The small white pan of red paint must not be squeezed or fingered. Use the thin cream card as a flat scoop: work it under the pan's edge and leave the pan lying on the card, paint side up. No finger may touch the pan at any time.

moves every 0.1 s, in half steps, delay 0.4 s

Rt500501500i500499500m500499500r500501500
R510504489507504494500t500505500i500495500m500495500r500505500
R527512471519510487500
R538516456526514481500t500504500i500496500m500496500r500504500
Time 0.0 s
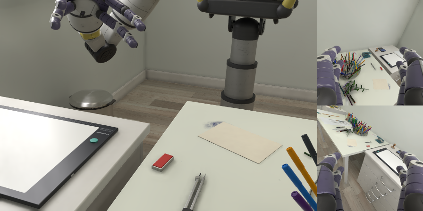C523 R463540486534532411416469456202t529383735i529616735m471616735r471384735e437597644 L596486391423519439437485576202t529617735i529383734m471383734r471617734e742554457

R541516455529516480500t500503500i500496500m500496500r500504500e483492404
R540516457529516480500t500503500e490492398
R541516455529516480500t500501500i500501500m500501500r500499500e491490395
R542520453529514480500t500504501i500492502m500492502r500508502e495488392
R539520454528514482500t500499500i500500499m500500499r500500499e502486395
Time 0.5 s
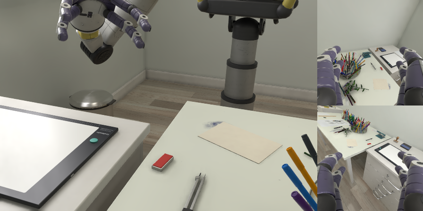C523 R468543479531540414410484460195t529389735i529610735m471610735r471390735e434595635 L596486391423519439436485576202t529617735i529383734m471383734r471617734e742554457

R539520454529514480500t500505501i500491502m500491502r500509502e510486397
R538520456529514480500t500500499i500501499m500501499r500499499e516486399
R541524455529514480500t500499499i500503499m500503499r500497499e521488402
R540526452528514482500e527488409
R539526454528514482500e528484416
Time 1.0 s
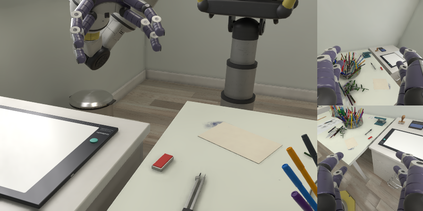C523 R479549467528556422404511474187t529392735i529605735m471605735r471395735e434594607 L596486391423519439436485576202t529617735i529383734m471383734r471617734e742554457

R539528454529514480500e505470432
R538530456529516480500e494466442
R536530455526516481500e486460449
R539532454524514480500e496468452
R536534455524514480500
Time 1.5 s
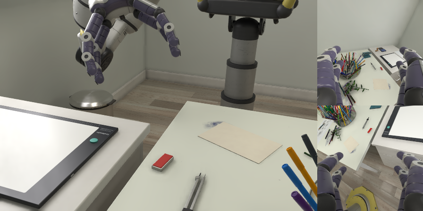C523 R490557456531570435406535493189t529392734i529607735m471607735r471393735e440591583 L596486391423519439436485576202t529617735i529383734m471383734r471617734e742554457

R539538454525514479500e520484452
R537536453525514479500e508476459
R534538456524514480500
R537540458524516480500
R541546459523516480500
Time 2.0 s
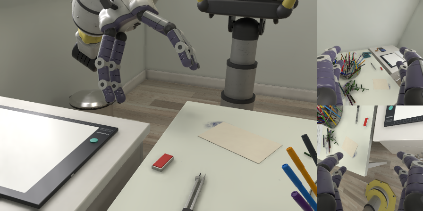C523 R500566444536579450415550518189t529392734i529607735m471607735r471393735e440582567 L596486391423519439436485576202t529617735i529383734m471383734r471617734e742554457

R543554460521514483500
R547558465511508490500
R554562468503504497500e544524491
R548556476497502501500e539528501
R541544484
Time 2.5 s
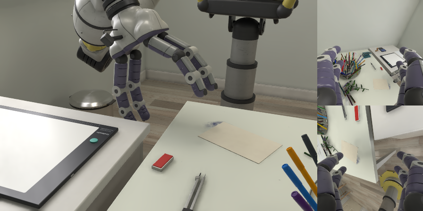C523 R511578433545582465430557543189t529392734i529607735m471607735r471393735e448579555 L596486391423519439436485576202t529617735i529383734m471383734r471617734e742554457

R525528489
R511510496
hold
hold
hold
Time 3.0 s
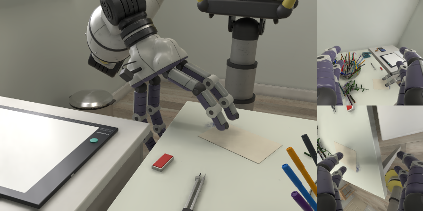C523 R523592426547582469433557548189t529392734i529607735m471607735r471393735e458582551 L596486391423519439437485576202t529617735i529383734m471383734r471617734e742554457

R498504499
R498508499
R496510498
R496512498
R496510498
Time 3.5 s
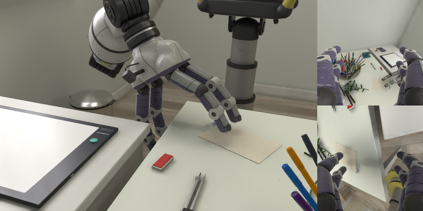C523 R524592426547582467433557547189t529392734i529607735m471607735r471393735e459584552 L596486391423519439437485576202t529617735i529383734m471383734r471617734e742554457

R498510499
R500510500
R500512500
R500512500
R500512500
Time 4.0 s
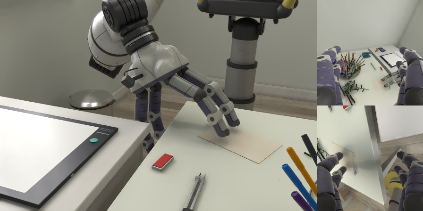C523 R523595425547582467433557547189t529392734i529607735m471607735r471393735e459584553 L596486391423519439437485576202t529617735i529383734m471383734r471617734e742554457

R500512500
R500514500
R500498500
Rt500502501
Rt500503501r500503501
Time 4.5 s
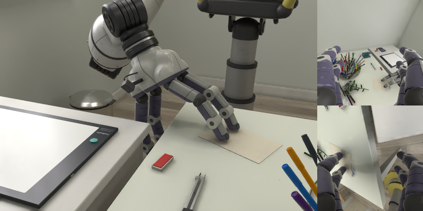C523 R523598425547582467433558547190t529392734i529607735m471607735r471392734e458585554 L596486391423519439437485576202t529617735i529383734m471383734r471617734e742554457

Rt500501500r500501500
hold
hold
R500504500r500501501
R497506503
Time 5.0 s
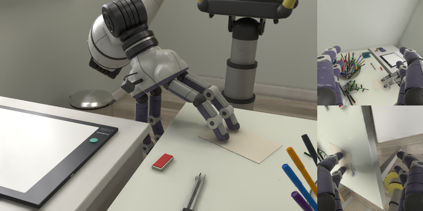C523 R523597425547582467433558547190t529392735i529607735m471607735r471392734e458585554 L596486391423519439437485576202t529617735i529383734m471383734r471617734e742554457

R484504515502494501500r500502501
R470504528502486501500t500502501
R460502534502482501500r500504501
R458502538502480501500t500503501e470494517
R457504540502478501500r500505501e473494516
R457504542502478501500t500503501
R455502541504478502500r500505501
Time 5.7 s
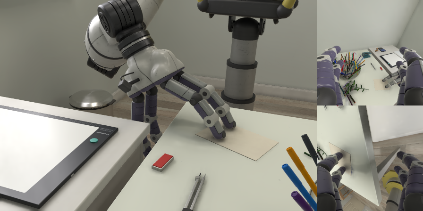C523 R520598428548582469431558544191t529391734i529607735m471607735r471390734e455585556 L596486391423519439437485576202t529617735i529383734m471383734r471617734e742554457

R459502541504478500500
R463504538504480502500e459474512
R467504533504482502500e450466512
R471502529504484502500e459470508
R474504523504486502500e474482503
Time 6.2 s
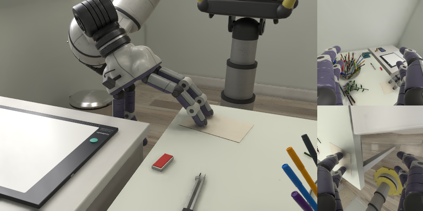C523 R509598439554581477424558530189t530392735i529607735m471607735r471392734e447583562 L596486391423519439437485576202t529617735i529383734m471383734r471617734e742554457

R478504523504488502500t500501500e478482505
R480500519504490502500e473478505
R489498510501494503500e475476502
R496494505e478478499
R501490503r500503501e486482496
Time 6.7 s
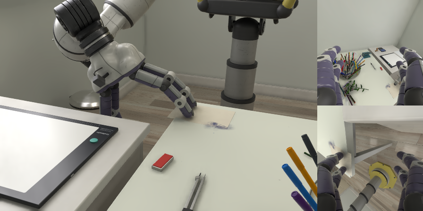C523 R501598448557581486421558518189t530393735i529607735m471607735r471392734e437578566 L596486391423519439437485576202t529617735i529383734m471383734r471617734e742554457

R500488500t500499500
R500492500r500499500
R500496500r500498500
Rr500497500
hold
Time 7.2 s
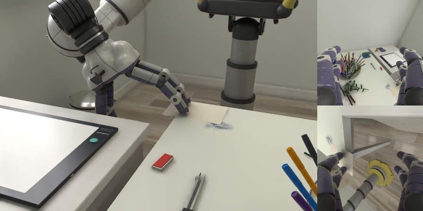C523 R498597451556582490419557515188t530394735i529607735m471607735r471395735e431573567 L596486391423519439437485576202t529617735i529383734m471383734r471617734e742554457

R504496500501500498500t500505500i500495500m500495500r500504500
R525476503498502486500r500504500
R548456505495506473500t500504500i500495500m500495500
R550456506492510465500i500496500m500496500r500503500
R536472503493510464500t500501500i500496500m500496500
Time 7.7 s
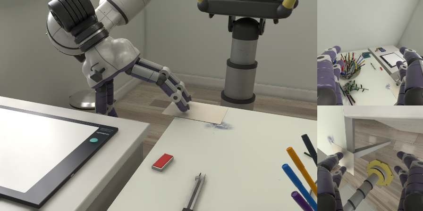C523 R498595451556582490419557515189t530393735i529607735m471607735r471392735e431572566 L596486391423519439437485576202t529617735i529383734m471383734r471617734e742554457

R522490501492508461500t500502500i500496500m500496500r500503500
R511500501490508460500t500503500i500496500m500496500r500503500e536562552
R506506501489508462500t500504500i500495500m500495500e541564554
R504510500489508462500i500495500m500495500r500503500
R503510499487508461500t500503499i500495500m500495500r500503499
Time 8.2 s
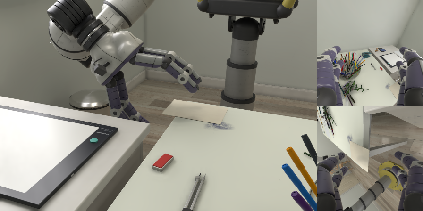C523 R509586451574565482437576516175t530399735i529599735m471599735r471399735e434580572 L596486391423519440437485576202t529617735i529383734m471383734r471617734e742554457

R502510501487508461500t500503499i500495500m500495500r500503499
R502510501489508462500t500503500i500495500m500495500r500504500
R502512501488508464500t500504500i500495500m500495500r500505500
R502512501488508464500t500504500i500495500m500495500r500505500
R502510501487508465500t500504500i500495500m500495500r500505500
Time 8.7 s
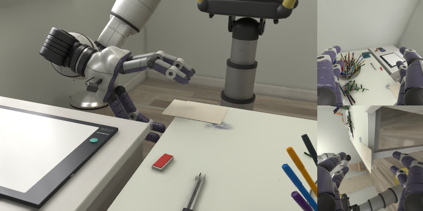C523 R511586451589535471467594510162t530404735i529591735m471591735r471404735e444594585 L596486391423519440437485576202t529617735i529383734m471383734r471617734e742554457

R501506498492506479500t500504500i500495500m500495500r500505500
Rt500504500i500495500m500495500r500505500
R502498501t500504500i500495500m500495500r500505500
Rt500504500i500495500m500495500r500505500
R500500500500500500500t500504500i500495500m500495500r500505500
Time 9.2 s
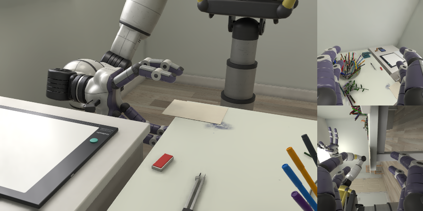C523 R511587451593502463498600501148t530410734i529584735m471584735r471411735e459607594 L596486391423519439437485576202t529617735i529383734m471383734r471617734e742554457

Rt500504500i500495500m500495500r500505500
R500500500t500505500i500495500m500495500r500505500
Rt500505500i500495500m500495500r500505500
Rt500505500i500495500m500495500r500505500
Rt500504500i500495500m500495500r500505500
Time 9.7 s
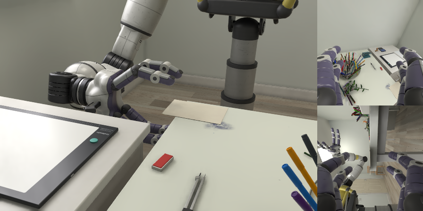C523 R511587451593500463500600500134t530417734i529576734m471576734r471418734e461608595 L596486391423519439437485576202t529617735i529383734m471383734r471617734e742554457

Rt500504500i500495500m500495500r500505500
Rt500504500i500495500m500495500r500505500
Rt500505500i500495500m500495500r500505500
Rt500505500i500495500m500495500r500505500
Rt500505500i500495500m500495500r500505500
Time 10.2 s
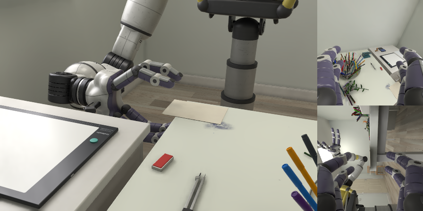C523 R511587451593500463500600500119t530424734i529569734m471569734r471426734e461608595 L596486391423519439437485576202t529617735i529383734m471383734r471617734e742554457

Rt500505500i500495500m500495500r500505500
Rt500505500i500495500m500495500r500505500
Rt500505500i500495500m500495500r500505500
Rt500505500i500495500m500495500r500505500
Rt500505500i500495500m500495500r500505500
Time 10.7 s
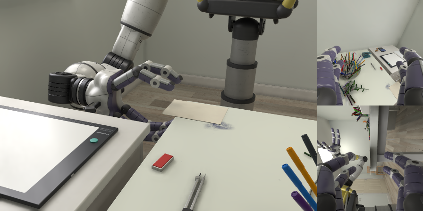C523 R511587451593500463500600500104t530432734i529561734m471561734r471433734e461608595 L596486391423519439437485576202t529617735i529383734m471383734r471617734e742554457

Rt500505500i500495500m500495500r500505500
Rt500505500i500495500m500495500r500505500
Rt500505500i500495500m500495500r500505500
Rt500505500i500495500m500495500r500505500
Rt500505500i500495500m500495500r500505500
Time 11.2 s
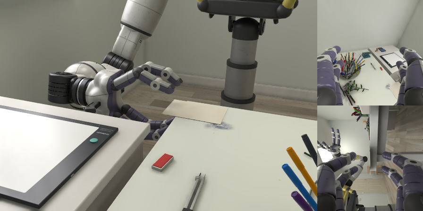C523 R511587451593500463500600500088t530440734i529554735m471554735r471441734e461608595 L596486391423519439437485576202t529617735i529383734m471383734r471617734e742554457

Rt500505500i500495500m500495500r500505500
Rt500505500i500495500m500495500r500505500
Rt500505500i500495500m500495500r500505500
Rt500505500i500495500m500495500r500505500
Rt500505500i500495500m500495500r500505500
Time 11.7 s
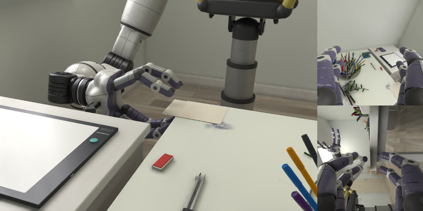C523 R511587451593500463500600500073t530448734i529547735m471547735r471448735e461608595 L596486391423519439437485576202t529617735i529383734m471383734r471617734e742554457

Rt500504500i500495500m500495500r500505500
Rt500504500i500495500m500495500r500505500
Rt500504500i500495500m500495500r500505500
Rt500504500i500495500m500495500r500505500
Rt500504500i500495500m500495500r500505500
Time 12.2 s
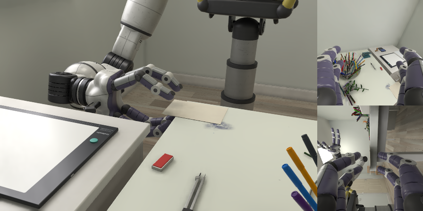C523 R511587451593500463500600500057t530457734i529539735m471539735r471456735e461608595 L596486391423519439437485576202t529617735i529383734m471383734r471617734e742554457

Rt500504500i500495500m500495500r500505500
Rt500504500i500495500m500495500r500505500
Rt500504500i500495500m500495500r500505500
Rt500504500i500495500m500495500r500505500
Rt500504500i500495500m500495500r500505500
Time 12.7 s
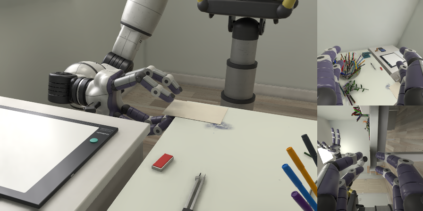C523 R511587451593500463500600500043t530463734i529531734m471531734r471463734e461608595 L596486391423519439437485576202t529617735i529383734m471383734r471617734e742554457

Rt500504500i500495500m500495500r500505500
Rt500504500i500495500m500495500r500505500
Rt500504500i500495500m500495500r500505500
Rt500504500i500495500m500495500r500505500
Rt500504500i500495500m500495500r500505500
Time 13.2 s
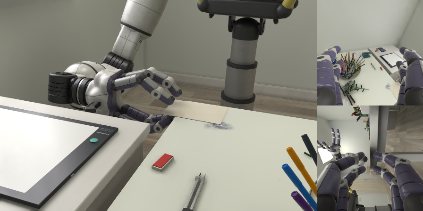C523 R511587451593500463500600500028t530470734i529524735m471524735r471471734e461608595 L596486391423519439437485576202t529617735i529383734m471383734r471617734e742554457

Rt500504500i500495500m500495500r500505500
Rt500504500i500495500m500495500r500505500
Rt500504500i500495500m500495500r500505500
Rt500504500i500495500m500495500r500505500
Rt500504500r500505500
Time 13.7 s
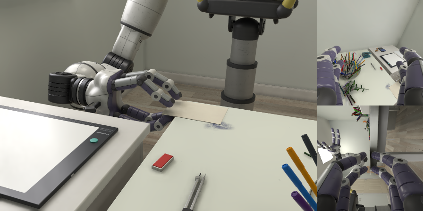C523 R511587451593500463500600500014t530476734i529516735m471516735r471479734e461608595 L596486391423519439437485576202t529617735i529383734m471383734r471617734e742554457

Rt500504500r500505500
Rt500504501m500499500r500500499
Rt500504500r500499499
Rt500503498i500492497m500492496r500508497
Rt500510494i500480490m500480490r500521491
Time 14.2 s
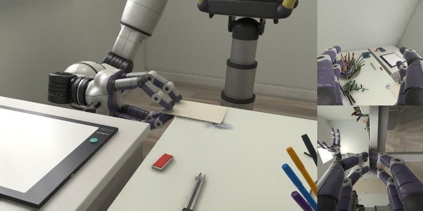C523 R511587451593500463500600500001t530483734i529509735m471510735r471485735e461608595 L596486391423519439437485576202t529617735i529383734m471383734r471617734e742554457

Rt500518491i500469484m500470485r500531486
Rt500520490i500470483m500469483r500532484
Ri500470484
R500494500502502501500m500469484r500531485e504502500
R504464502507506508500e487496509
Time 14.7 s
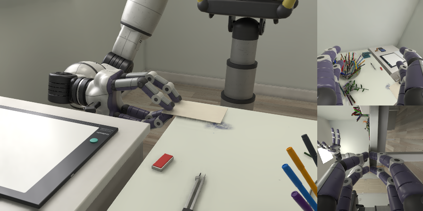C523 R511587451593500463500600500000t530486734i529507734m471509734r471487734e461608595 L596486391423519439437485576202t529617735i529383734m471383734r471617734e742554457

R507432503514512517500e461486517
R508424506515520525500e447480524
R508438506515524525500e450480528
R509448504514528522500e460482525
R510454502512528521500e466484515
R513456500511530518500
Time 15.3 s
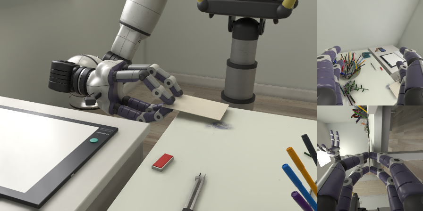C523 R512580451591508459494600506000t530486733i529507734m471508734r471488734e458607596 L596486391423519439437485576202t529617735i529383734m471383734r471617734e742554457

R515460496510530516500
R514464493511530514500
R516466490512532512500
R517468486512534512500
R519472482513534510500e523492436
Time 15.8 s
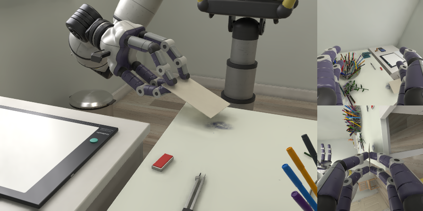C523 R514568450573534441476594524000t530486733i529507734m471508734r471488734e446601600 L596486391423519439437485576202t529617735i529383734m471383734r471617734e742554457

R518474480514532509500e532490422
R518476475514532509500e537486411
R518478471514534509500
R518480466515536507500
R517480464515536505500e537460396
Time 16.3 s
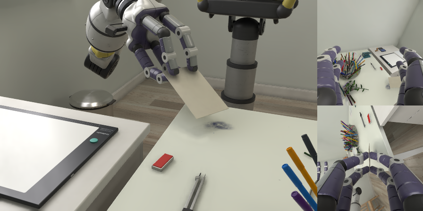C523 R517560446548549427476587543000t530486733i529507734m471508734r471488734e447598590 L596486391423519439437485576202t529617735i529383734m471383734r471617734e742554457

R516482461515536505500e508436396
R515484458515536505500e486416397
R514486456514536504500e483404398
R512484455514536502500e488400402
R511484452513534500500e497396406
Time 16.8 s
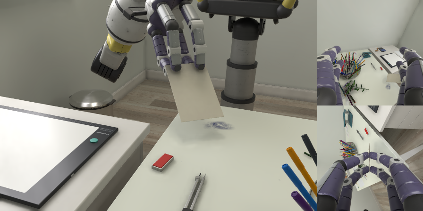C523 R520555438521560423488580559000t530486733i529507734m471508734r471488734e457593566 L596486391423519439436485576202t529617735i529383734m471383734r471617734e742554457

R508486449513534500500e503398413
R505488445512534499500e510396416
R504488443512534497500e513396424
R502488448511532496500e517402435
R499490469506518496500e510440463
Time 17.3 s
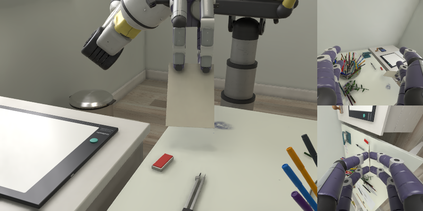C523 R522551427493569428509572569000t530486733i529507734m471508734r471488734e455569540 L596486391423519439436485576202t529617735i529383734m471383734r471617734e742554457

R501496489501504498500
hold
hold
R492500465503510497500e501460483
R481500432506522496500e506416463
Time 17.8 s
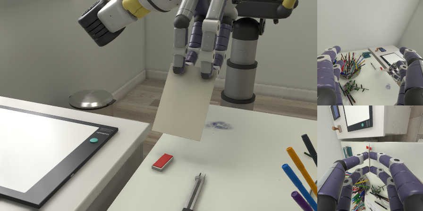C523 R522549414474576440531565569000t530486733i529507734m471508734r471488734e459545522 L596486391423519439436485576202t529617735i529383734m471383734r471617734e742554457

R472504417508522497500e500394462
R471516425506514496500e487402476
R470524442500506496500e473422492
R476536460e465444504
R491536487e465462510
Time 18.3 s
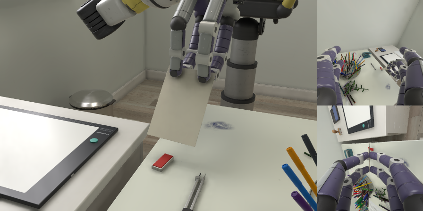C523 R520549407470577444538564567000t530486733i529507734m471508734r471488734e460536518 L596486391423519439436485576202t529617735i529383734m471383734r471617734e742554457

R500528504e469470510
R509518518e478490510
R513506524e489500506
R518502528e491500505
R521500532e493484501
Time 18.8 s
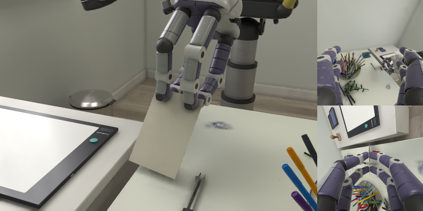C523 R513556394466579448543562566000t530486733i529507734m471508734r471488734e456516514 L596486391423519439437485576202t529617735i529383734m471383734r471617734e742554457

R524502540e491470500
R526500545e494474499
R531498552e499480497
R534500555e496468498
R533500557e499468497
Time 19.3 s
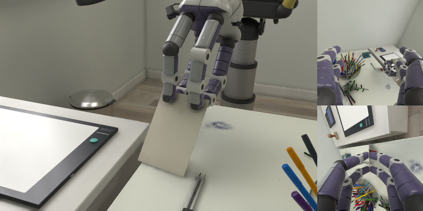C523 R517559400468578447543562565000t530486733i529507734m471508734r471488734e452514516 L596486391423519439437485576202t529617735i529383734m471383734r471617734e742554457

R532500554e504478495
R533502553e508464493
R531502552e502462496
R521496549504488500500e482476509
R510500549504476500500e460490524
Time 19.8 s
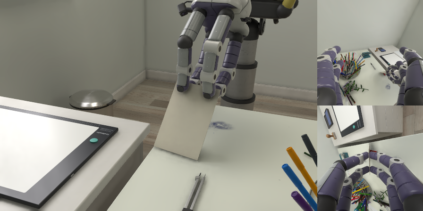C523 R525558414468578446543563565000t530486733i529507734m471508734r471488734e450507517 L596486391423519439437485576202t529617735i529383734m471383734r471617734e742554457

R497502545504468500500e435498540
R492500545505462498500
R487496547503462497500
R484500548503462499500
R483502543503462499500e425522567
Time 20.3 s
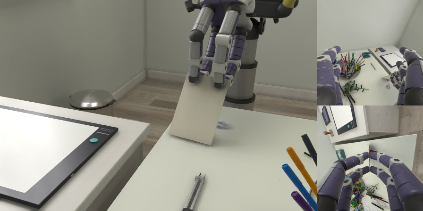C523 R532558427472578444537563568000t530486733i529507734m471508734r471488734e446501519 L596486391423519439437485576202t529617735i529383734m471383734r471617734e742554457

R481500542503460499500e427528572
R474500543503460497500
R471498539503462499500
R470498537503462499500
R468500536501462498500
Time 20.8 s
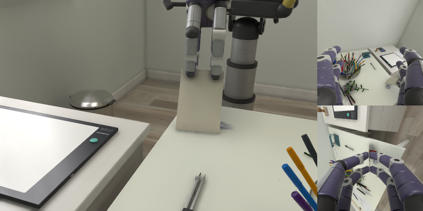C523 R530558439492578438511562577000t530486733i529507734m471508734r471488734e426502534 L596486391423519440437485576202t529617735i529383734m471383734r471617734e742554458

R463500533502462496500
R464500530502464496500
R478500514501478498500
hold
R499500497
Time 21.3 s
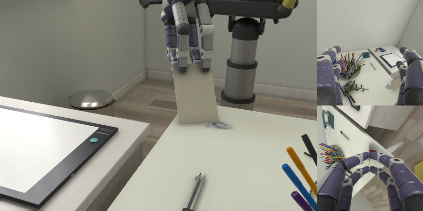C523 R524558450514579440483561577000t530486733i529507734m471508734r471488734e408506555 L596486391423519440437485576202t529617735i529383734m471383734r471617734e742554457

hold
hold
R500500500
R497500505
R493500515e495492511
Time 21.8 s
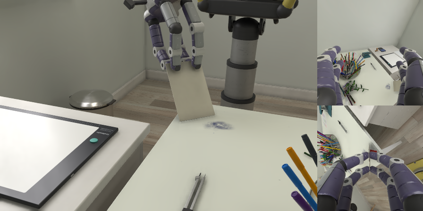C523 R520558455525579444471561573000t530486733i529507734m471508734r471488734e401506567 L596486391423519439437485576202t529617735i529383734m471383734r471617734e742554457

R491500520
R490500522
R490502522
R490500522
R493500519
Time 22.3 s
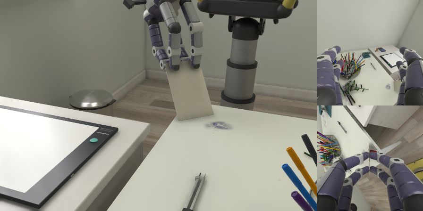C523 R519558456524579444471561573000t530486733i529507734m471508734r471488734e401506568 L596486391423519439437485576202t529617735i529383734m471383734r471617734e742554457

R494500513
R495500506
hold
R500492500500498500500
R500476496498496499500
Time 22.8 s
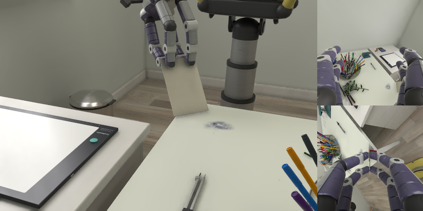C523 R517558462525579443471562573000t530486733i529507734m471508734r471488734e398506574 L596486391423519439437485576202t529617735i529383734m471383734r471617734e742554457

R490474502491492496500
R473490516483484490500
R457514526476476485500e456540643
R446528530473474481500t500520490r500530486e458542668
R445532528473476481500e469534662
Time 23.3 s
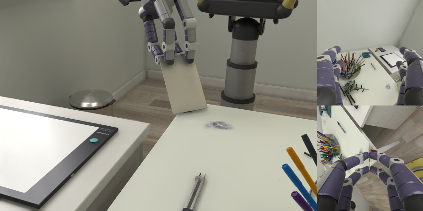C523 R516556462526578443470562572000t530486733i529507734m471508734r471488734e397505575 L596486391423519439437485576202t529617735i529383734m471383734r471617734e742554457

R446534526476478480500e483528642
R448532522478480481500e492518617
R451530515482484483500e496512589
R458526509485486484500e502522563
R462526507488486488500e506540549
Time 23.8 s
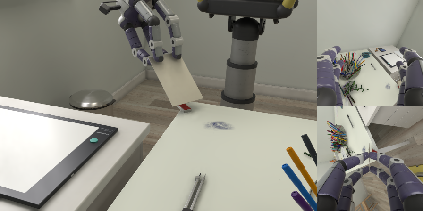C523 R507558467545563437466578553000t530486733i529507734m471508734r471488734e388512607 L596486391422519440437485576202t529617735i529383734m471383734r471617734e742555457

R463526505488486488500e509552542
R463526503489486486500
R465526499489486486500
R461530498488484483500
R459534492487482481500
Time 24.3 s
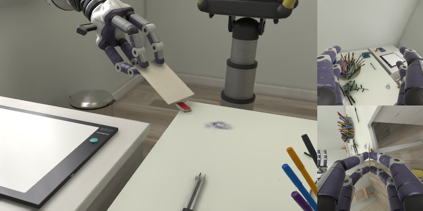C523 R496564471563545437470589534000t530486733i529507734m471508734r471488734e388518629 L596486391423519440437485576202t529617735i529383734m471383734r471617734e742554457

R456540486486478478500
R455544479486474478500
R455550473487472476500
R463564470488472474500
R474574470489476475500
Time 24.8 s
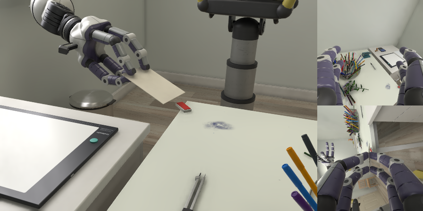C523 R486570472577530443478595521000t530486733i529507734m471508734r471488734e392534633 L596486391423519440437485576202t529617735i529383734m471383734r471617734e742554457

R502570477493486481500
R528554482498496490500e530542463
R542530486e516520485
R536510488502502501500e505508494
R523502493e501500498
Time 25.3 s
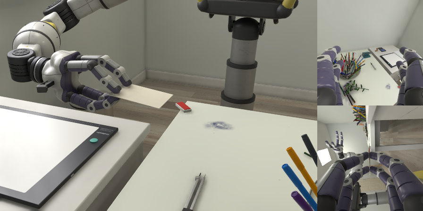C523 R476584466593505462496600505000t530486733i529507734m471508734r471488734e403558614 L596486391423519439436485576202t529617735i529383734m471383734r471617734e742554457

Re497498501
hold
hold
hold
R505500498
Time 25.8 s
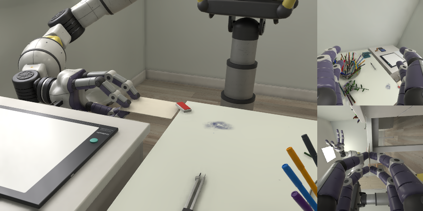C523 R483590463593500464501600504000t530486733i529507734m471508734r471488734e408565608 L596486391423519439437485576202t529617735i529383734m471383734r471617734e742554457

R508500497
R511500496
R511500496498500499500
R511500496
R508500497
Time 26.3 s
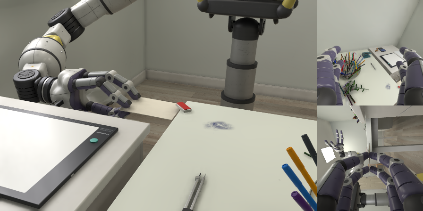C523 R483591463593501464501600504000t530486733i529507734m471508734r471488734e408565608 L596486391423519439437485576202t529617735i529383734m471383734r471617734e742554457

R500500500
R499500502
L500500500
hold
R500500500
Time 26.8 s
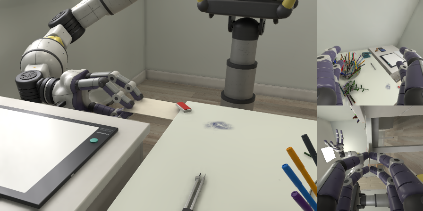C523 R485591462593500464501600503000t530486733i529507734m471508734r471488734e408566607 L596486391423519439437485576202t529617735i529383734m471383734r471617734e742554457

L500500500
R500496500
R500488500
R499482502
R499484502
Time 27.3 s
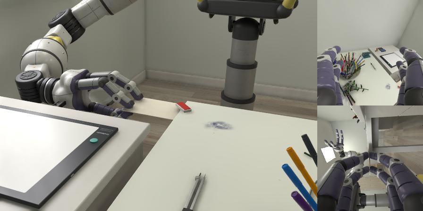C523 R485591462593500464501600503000t530486733i529507734m471508734r471488734e408566608 L596486391423519439437485576202t529617735i529383734m471383734r471617734e742554457

R498490499
R498496499
R496498500
R492500503
R489500504
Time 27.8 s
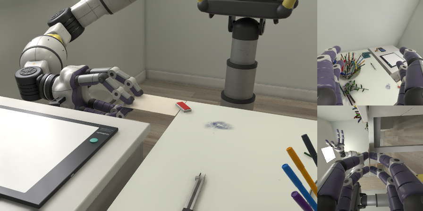C523 R485588462593500464501600503000t530486733i529507734m471508734r471488734e408565608 L596486391423519439437485576202t529617735i529383734m471383734r471617734e742554457

R487500505
R489500506
R491500505
R495504502
R498508499
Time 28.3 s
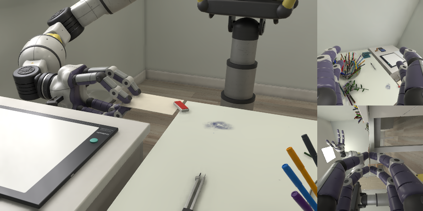C523 R483587463593500464501600503000t530486733i529507734m471508734r471488734e407564609 L596486391423519439437485576202t529617735i529383734m471383734r471617734e742554457

R501510498
R505506498
R508502497
R511502496
R513500495
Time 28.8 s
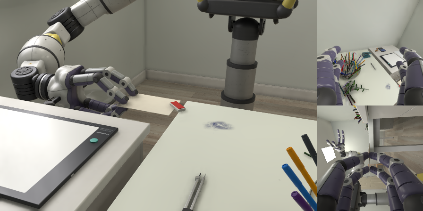C523 R481588463593500464501600503000t530486733i529507734m471508734r471488734e407564609 L596486391423519439437485576202t529617735i529383734m471383734r471617734e742554457

R511500496
R508500497
R505500498
hold
hold
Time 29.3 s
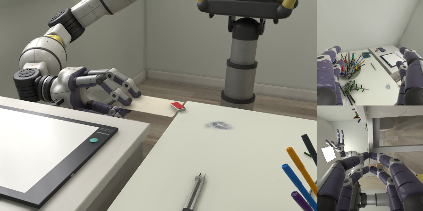C523 R484589462593500464501600503000t530486733i529507734m471508734r471488734e408565608 L596486391423519439437485576202t529617735i529383734m471383734r471617734e742554457

R500500500
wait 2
R500494500
R500490500
R497490501
R495494502
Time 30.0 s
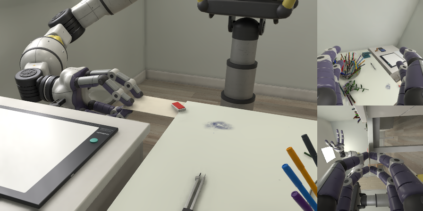C523 R485589462593500464501600503000t530486733i529507734m471508734r471488734e408566608 L596486391423519439437485576202t529617735i529383734m471383734r471617734e742554457

R492498503
R487498505
R481500507
R479500508
R483504508
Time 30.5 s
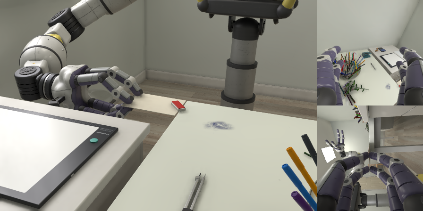C523 R485587462593500464501600503000t530486733i529507734m471508734r471488734e408565609 L596486391423519439437485576202t529617735i529383734m471383734r471617734e742554457

R489506504
R495516502
R500524500
R503532499e506506492
R503534499
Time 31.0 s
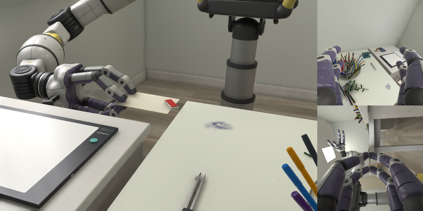C523 R480587464593500464501600503000t530486733i529507734m471508734r471488734e407564610 L596486391423519439437485576202t529617735i529383734m471383734r471617734e742554457

R503526499
R505516498
R509506495
R516500494
R521498492
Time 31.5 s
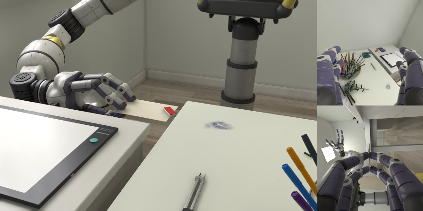C523 R480594464593500464501600503000t530486733i529507734m471508734r471488734e408566609 L596486391423519439437485576202t529617735i529383734m471383734r471617734e742554457

R524500491
R524500491
R524500491
R519500493
R509500495
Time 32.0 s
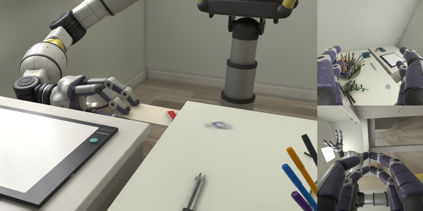C523 R483596463593500464501600503000t530486733i529507734m471508734r471488734e410567608 L596486391423519439437485576202t529617735i529383734m471383734r471617734e742554457

R489500504
R473496510
R470482513
R477464507
R497452497500502500500
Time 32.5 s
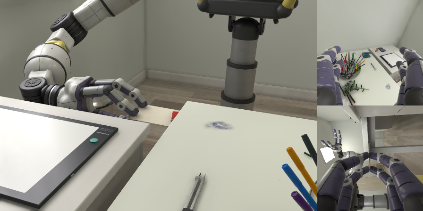C523 R488596461593500464501600503000t530486733i529507734m471508734r471488734e411569606 L596486391423519439437485576202t529617735i529383734m471383734r471617734e742554457

R514452484500506500500
R530470472500514500500
R540488461498520499500e503508512
R546498457498526499500
R542500456498530499500
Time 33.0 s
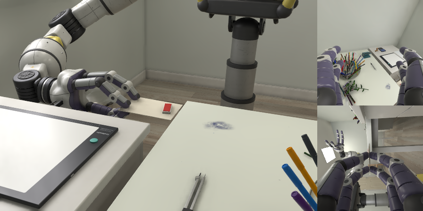C523 R483589462593500463501600503000t530486733i529507734m471508734r471488734e408565609 L596486391423519439437485576202t529617735i529383734m471383734r471617734e742554457

R540502457501530498500
R542504456501526498500
R546506453498520499500
R546508453498512499500
R539510463500506500500
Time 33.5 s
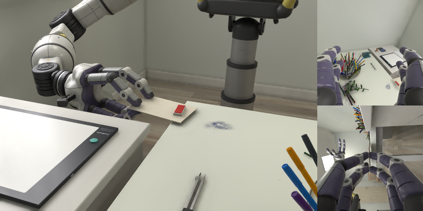C523 R493585452585501448501600503000t530486733i529507734m471508734r471488734e409567612 L596486391423519439437485576202t529617735i529383734m471383734r471617734e742554457

R527512475
R516508490
hold
R502502501500502500500
hold
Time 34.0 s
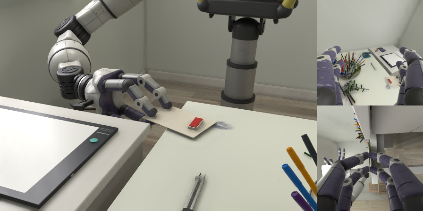C523 R503587439577500436502600502000t530486733i529507734m471508734r471488734e414573607 L596486391423519439436485576202t529617735i529383734m471383734r471617734e742554457

hold
Rt500515493i500478489m500476488r500523490
Rt500505498i500492497m500492497r500508497
Rt500499500i500501500m500501500r500499500
Rt500497500i500503500m500503500r500497500
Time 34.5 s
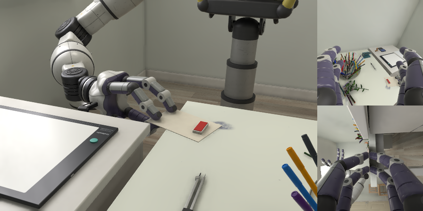C523 R506588438576500436502600502000t530486733i529507734m471508734r471488734e415574606 L596486391423519439437485576202t529617735i529383734m471383734r471617734e742554457

Rt500496500i500505500m500504500r500496500
Rt500484500i500521500m500520499r500485500
Rt500487501i500519500m500518500
Rt500494500i500513500m500512500r500491500
Rt500501500
hold
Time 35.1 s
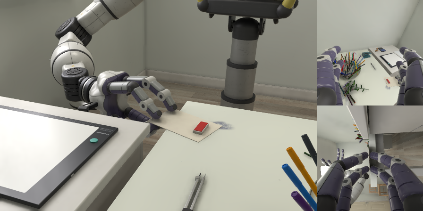C523 R506588438576500436502600502005t530481734i529512734m471513735r471483734e415574606 L596486391423519439437485576202t529617735i529383734m471383734r471617734e742554457

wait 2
R497500501
R489500510497500503500
R480498519496500505500
R471496524497500503500e484488526
R469488523
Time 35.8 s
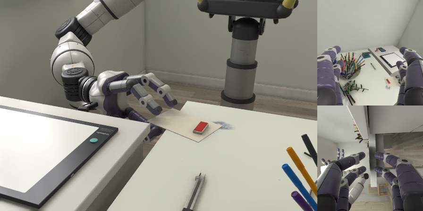C523 R506588438576500436502600502031t530472734i529528734m471528734r471472734e415574606 L596486391423519439437485576202t529617735i529383734m471383734r471617734e742554457

R479472517
R490456507
R506464492
R516480483
R524494482
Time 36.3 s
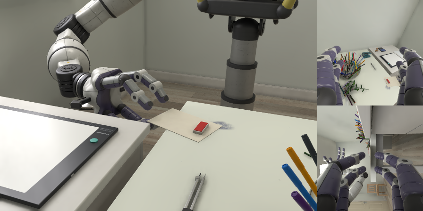C523 R500586443576500435500600500031t530472734i529529734m471528734r471472734e412572612 L596486391423519439437485576202t529617735i529383734m471383734r471617734e742554457

R522498481
R522500481
R522500481
R513500491
hold
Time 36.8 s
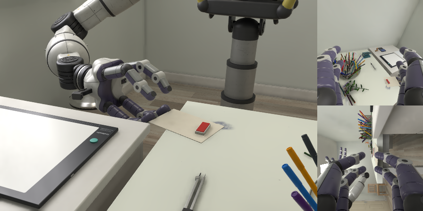C523 R502580440577500436500600500031t530472734i529528734m471528734r471472734e410569609 L596486391423519439437485576202t529617735i529383734m471383734r471617734e742554457

hold
R500500500
R498500499501500503500t500493500i500507500m500507500r500493500
R487496505508500510500t500481500i500519500m500519500r500481500
R473494510518500519500t500471500i500529500m500529500r500471500
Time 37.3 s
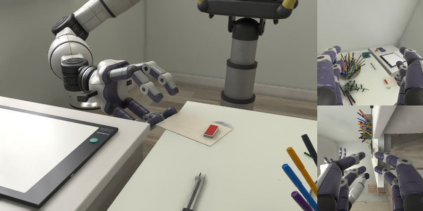C523 R506579438576500436500600500031t530472734i529528734m471528734r471472734e412571606 L596486391423519439437485576202t529617735i529383734m471383734r471617734e742554457

R475498511521500525500t500466500i500535500m500535500r500465500
R487508509524498529500t500465500i500536500m500536500r500463500e446386475
R496514509526498530500t500475500i500527500m500527500r500473500e460398468
R497514507525498531500e467400461
R496512505525498531500e474402457
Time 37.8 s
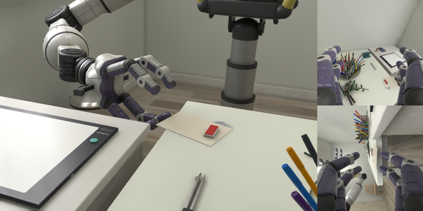C523 R503579439576511435492599508080t530446734i529552734m471552735r471448735e406562605 L596486391423519439437485576202t529617735i529383734m471383734r471617734e742554457

R496508505525498531500e482412452
R496504505523498531500e489416448
R496500505526498530500
R497500503526498530500
R495500502525498531500
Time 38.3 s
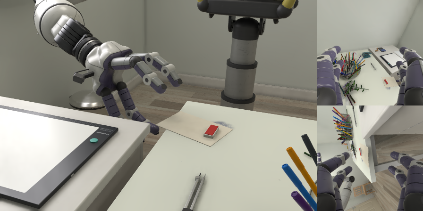C523 R501584441569542441468591528143t530416734i529584735m471584735r471416735e396537598 L596486391423519439436485576202t529617735i529383734m471383734r471617734e742554457

R496500505525498531500
R497498503524500529500
R501498503516500518500
R503500499
R504504502503498503500
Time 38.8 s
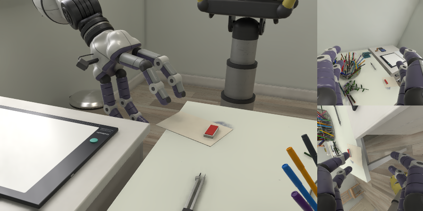C523 R499587443555570454447572545144t530415734i529585735m471584735r471416735e395518585 L596486391423519439436485576202t529617735i529383734m471383734r471617734e742554457

R504504500
hold
R503502499
R503502499
R503504499502500501500
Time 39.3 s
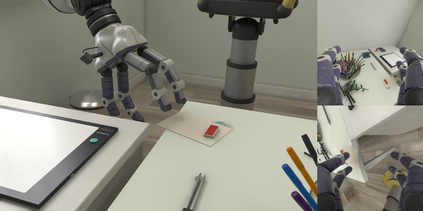C523 R499587443547579461439561551144t530415734i529585735m471584735r471416735e397510576 L596486391423519439437485576202t529617735i529383734m471383734r471617734e742554457

R503504499
R503502499
R503502499
R503504499
hold
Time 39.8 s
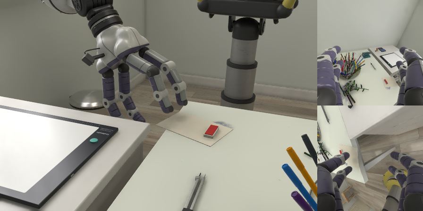C523 R499588443546580462439560551144t530415734i529585735m471584735r471416735e398510575 L596486391423519439437485576202t529617735i529383734m471383734r471617734e742554457

R503504499
R501502498501500503500
R503504499
hold
R500504500
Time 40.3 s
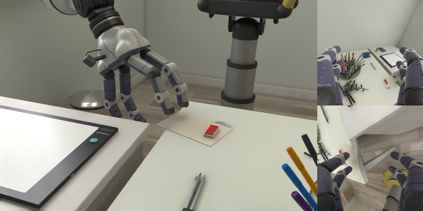C523 R500589443546580462439560551144t530415734i529585735m471584735r471416735e398510574 L596486391423519439437485576202t529617735i529383734m471383734r471617734e742554457

R500504500
R503504499
R503502499502500501500
R503502499
R503504499
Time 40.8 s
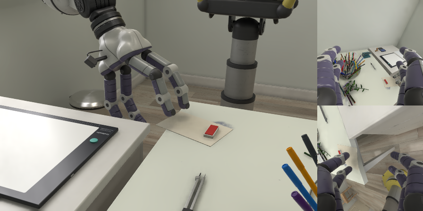C523 R500590442545581462438559551144t530415734i529585735m471584735r471416735e398510573 L596486391423519439437485576202t529617735i529383734m471383734r471617734e742554457

hold
R501504498
R503502499e503494495
R503502499501500503500
R503502499
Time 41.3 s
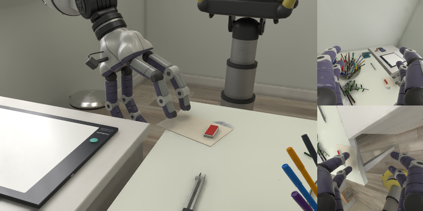C523 R501591442545581463438558552144t530415734i529585735m471584735r471416735e399510572 L596486391423519439437485576202t529617735i529383734m471383734r471617734e742554457

hold
R502504501
R503504499
R503504499
R500510500
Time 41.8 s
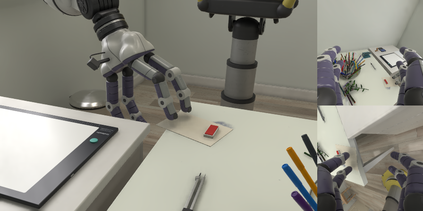C523 R502591442544582463437558552144t530415734i529585735m471584735r471416735e399509571 L596486391423519439437485576202t529617735i529383734m471383734r471617734e742554457

R500514500
R500516500
R501512498
R512506492
R525506483r500501500
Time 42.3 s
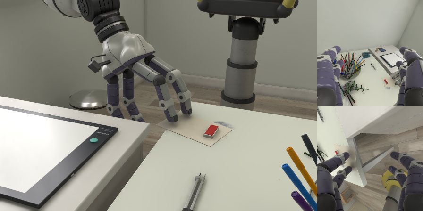C523 R502593442544582463437557552144t530415734i529585735m471584735r471416735e400510571 L596486391423519439437485576202t529617735i529383734m471383734r471617734e742554457

R535504477
R537504477
R542504475503502503500t500502501
R541502473r500502500e526490453
R540502475e523492460
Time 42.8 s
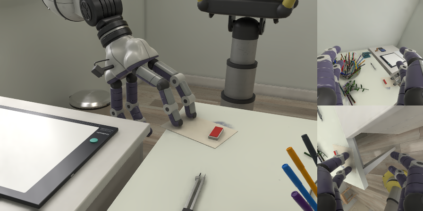C523 R505595440545581463438558552145t530414734i529585735m471584735r471414734e401512569 L596486391423519439437485576202t529617735i529383734m471383734r471617734e742554457

R534504478t500502500e524498463
R528504482e521500470
R527504484r500502501e515496476
R518498491
R505490498
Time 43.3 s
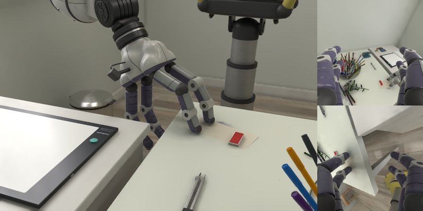C523 R516595433544582463438558553144t530415735i529585735m471584735r471415734e407511558 L596486391423519439436485576202t529617735i529383734m471383734r471617734e742554457

R489476506
R477460511500502500500
R465450519498500499500t500499500r500499500
R455448530499500497500
R450454547498500495500
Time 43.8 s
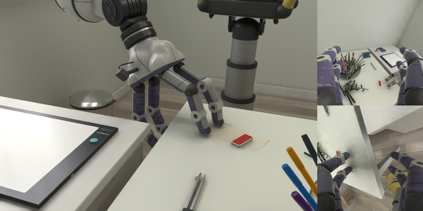C523 R519593431544582463437557553143t530416735i529585735m471584735r471416735e410511553 L596486391423519439437485576202t529617735i529383734m471383734r471617734e742554457

R448464555496500494500
R466480540496498494500
hold
hold
L500500500
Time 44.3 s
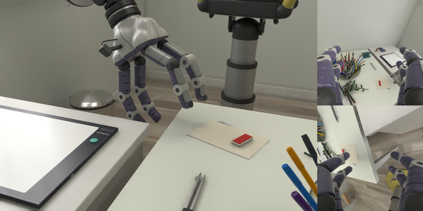C523 R509581439545580460439560552144t530416735i529585735m471584735r471416735e402506565 L596486391423519440437485576202t529617735i529383734m471383734r471617734e742554457

hold
hold
hold
hold
hold
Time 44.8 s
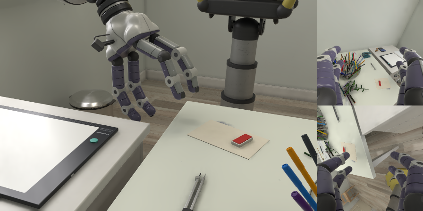C523 R506579442547579460440562551144t530416735i529585735m471584735r471416735e399506572 L596486391423519439437485576202t529617735i529383734m471383734r471617734e742554457

R500500500
hold
hold
hold
hold
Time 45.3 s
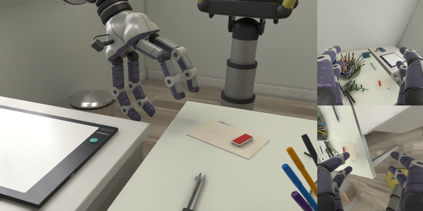C523 R506579442547579460440562551144t530416735i529585735m471584735r471416735e399506572 L596486391423519439437485576202t529617735i529383734m471383734r471617734e742554457

hold
hold
hold
hold
hold
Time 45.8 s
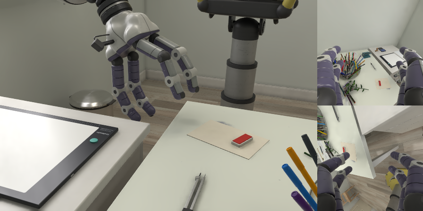C523 R506579442547579460440562551144t530416735i529585735m471584735r471416735e399506572 L596486391423519439437485576202t529617735i529383734m471383734r471617734e742554457

done
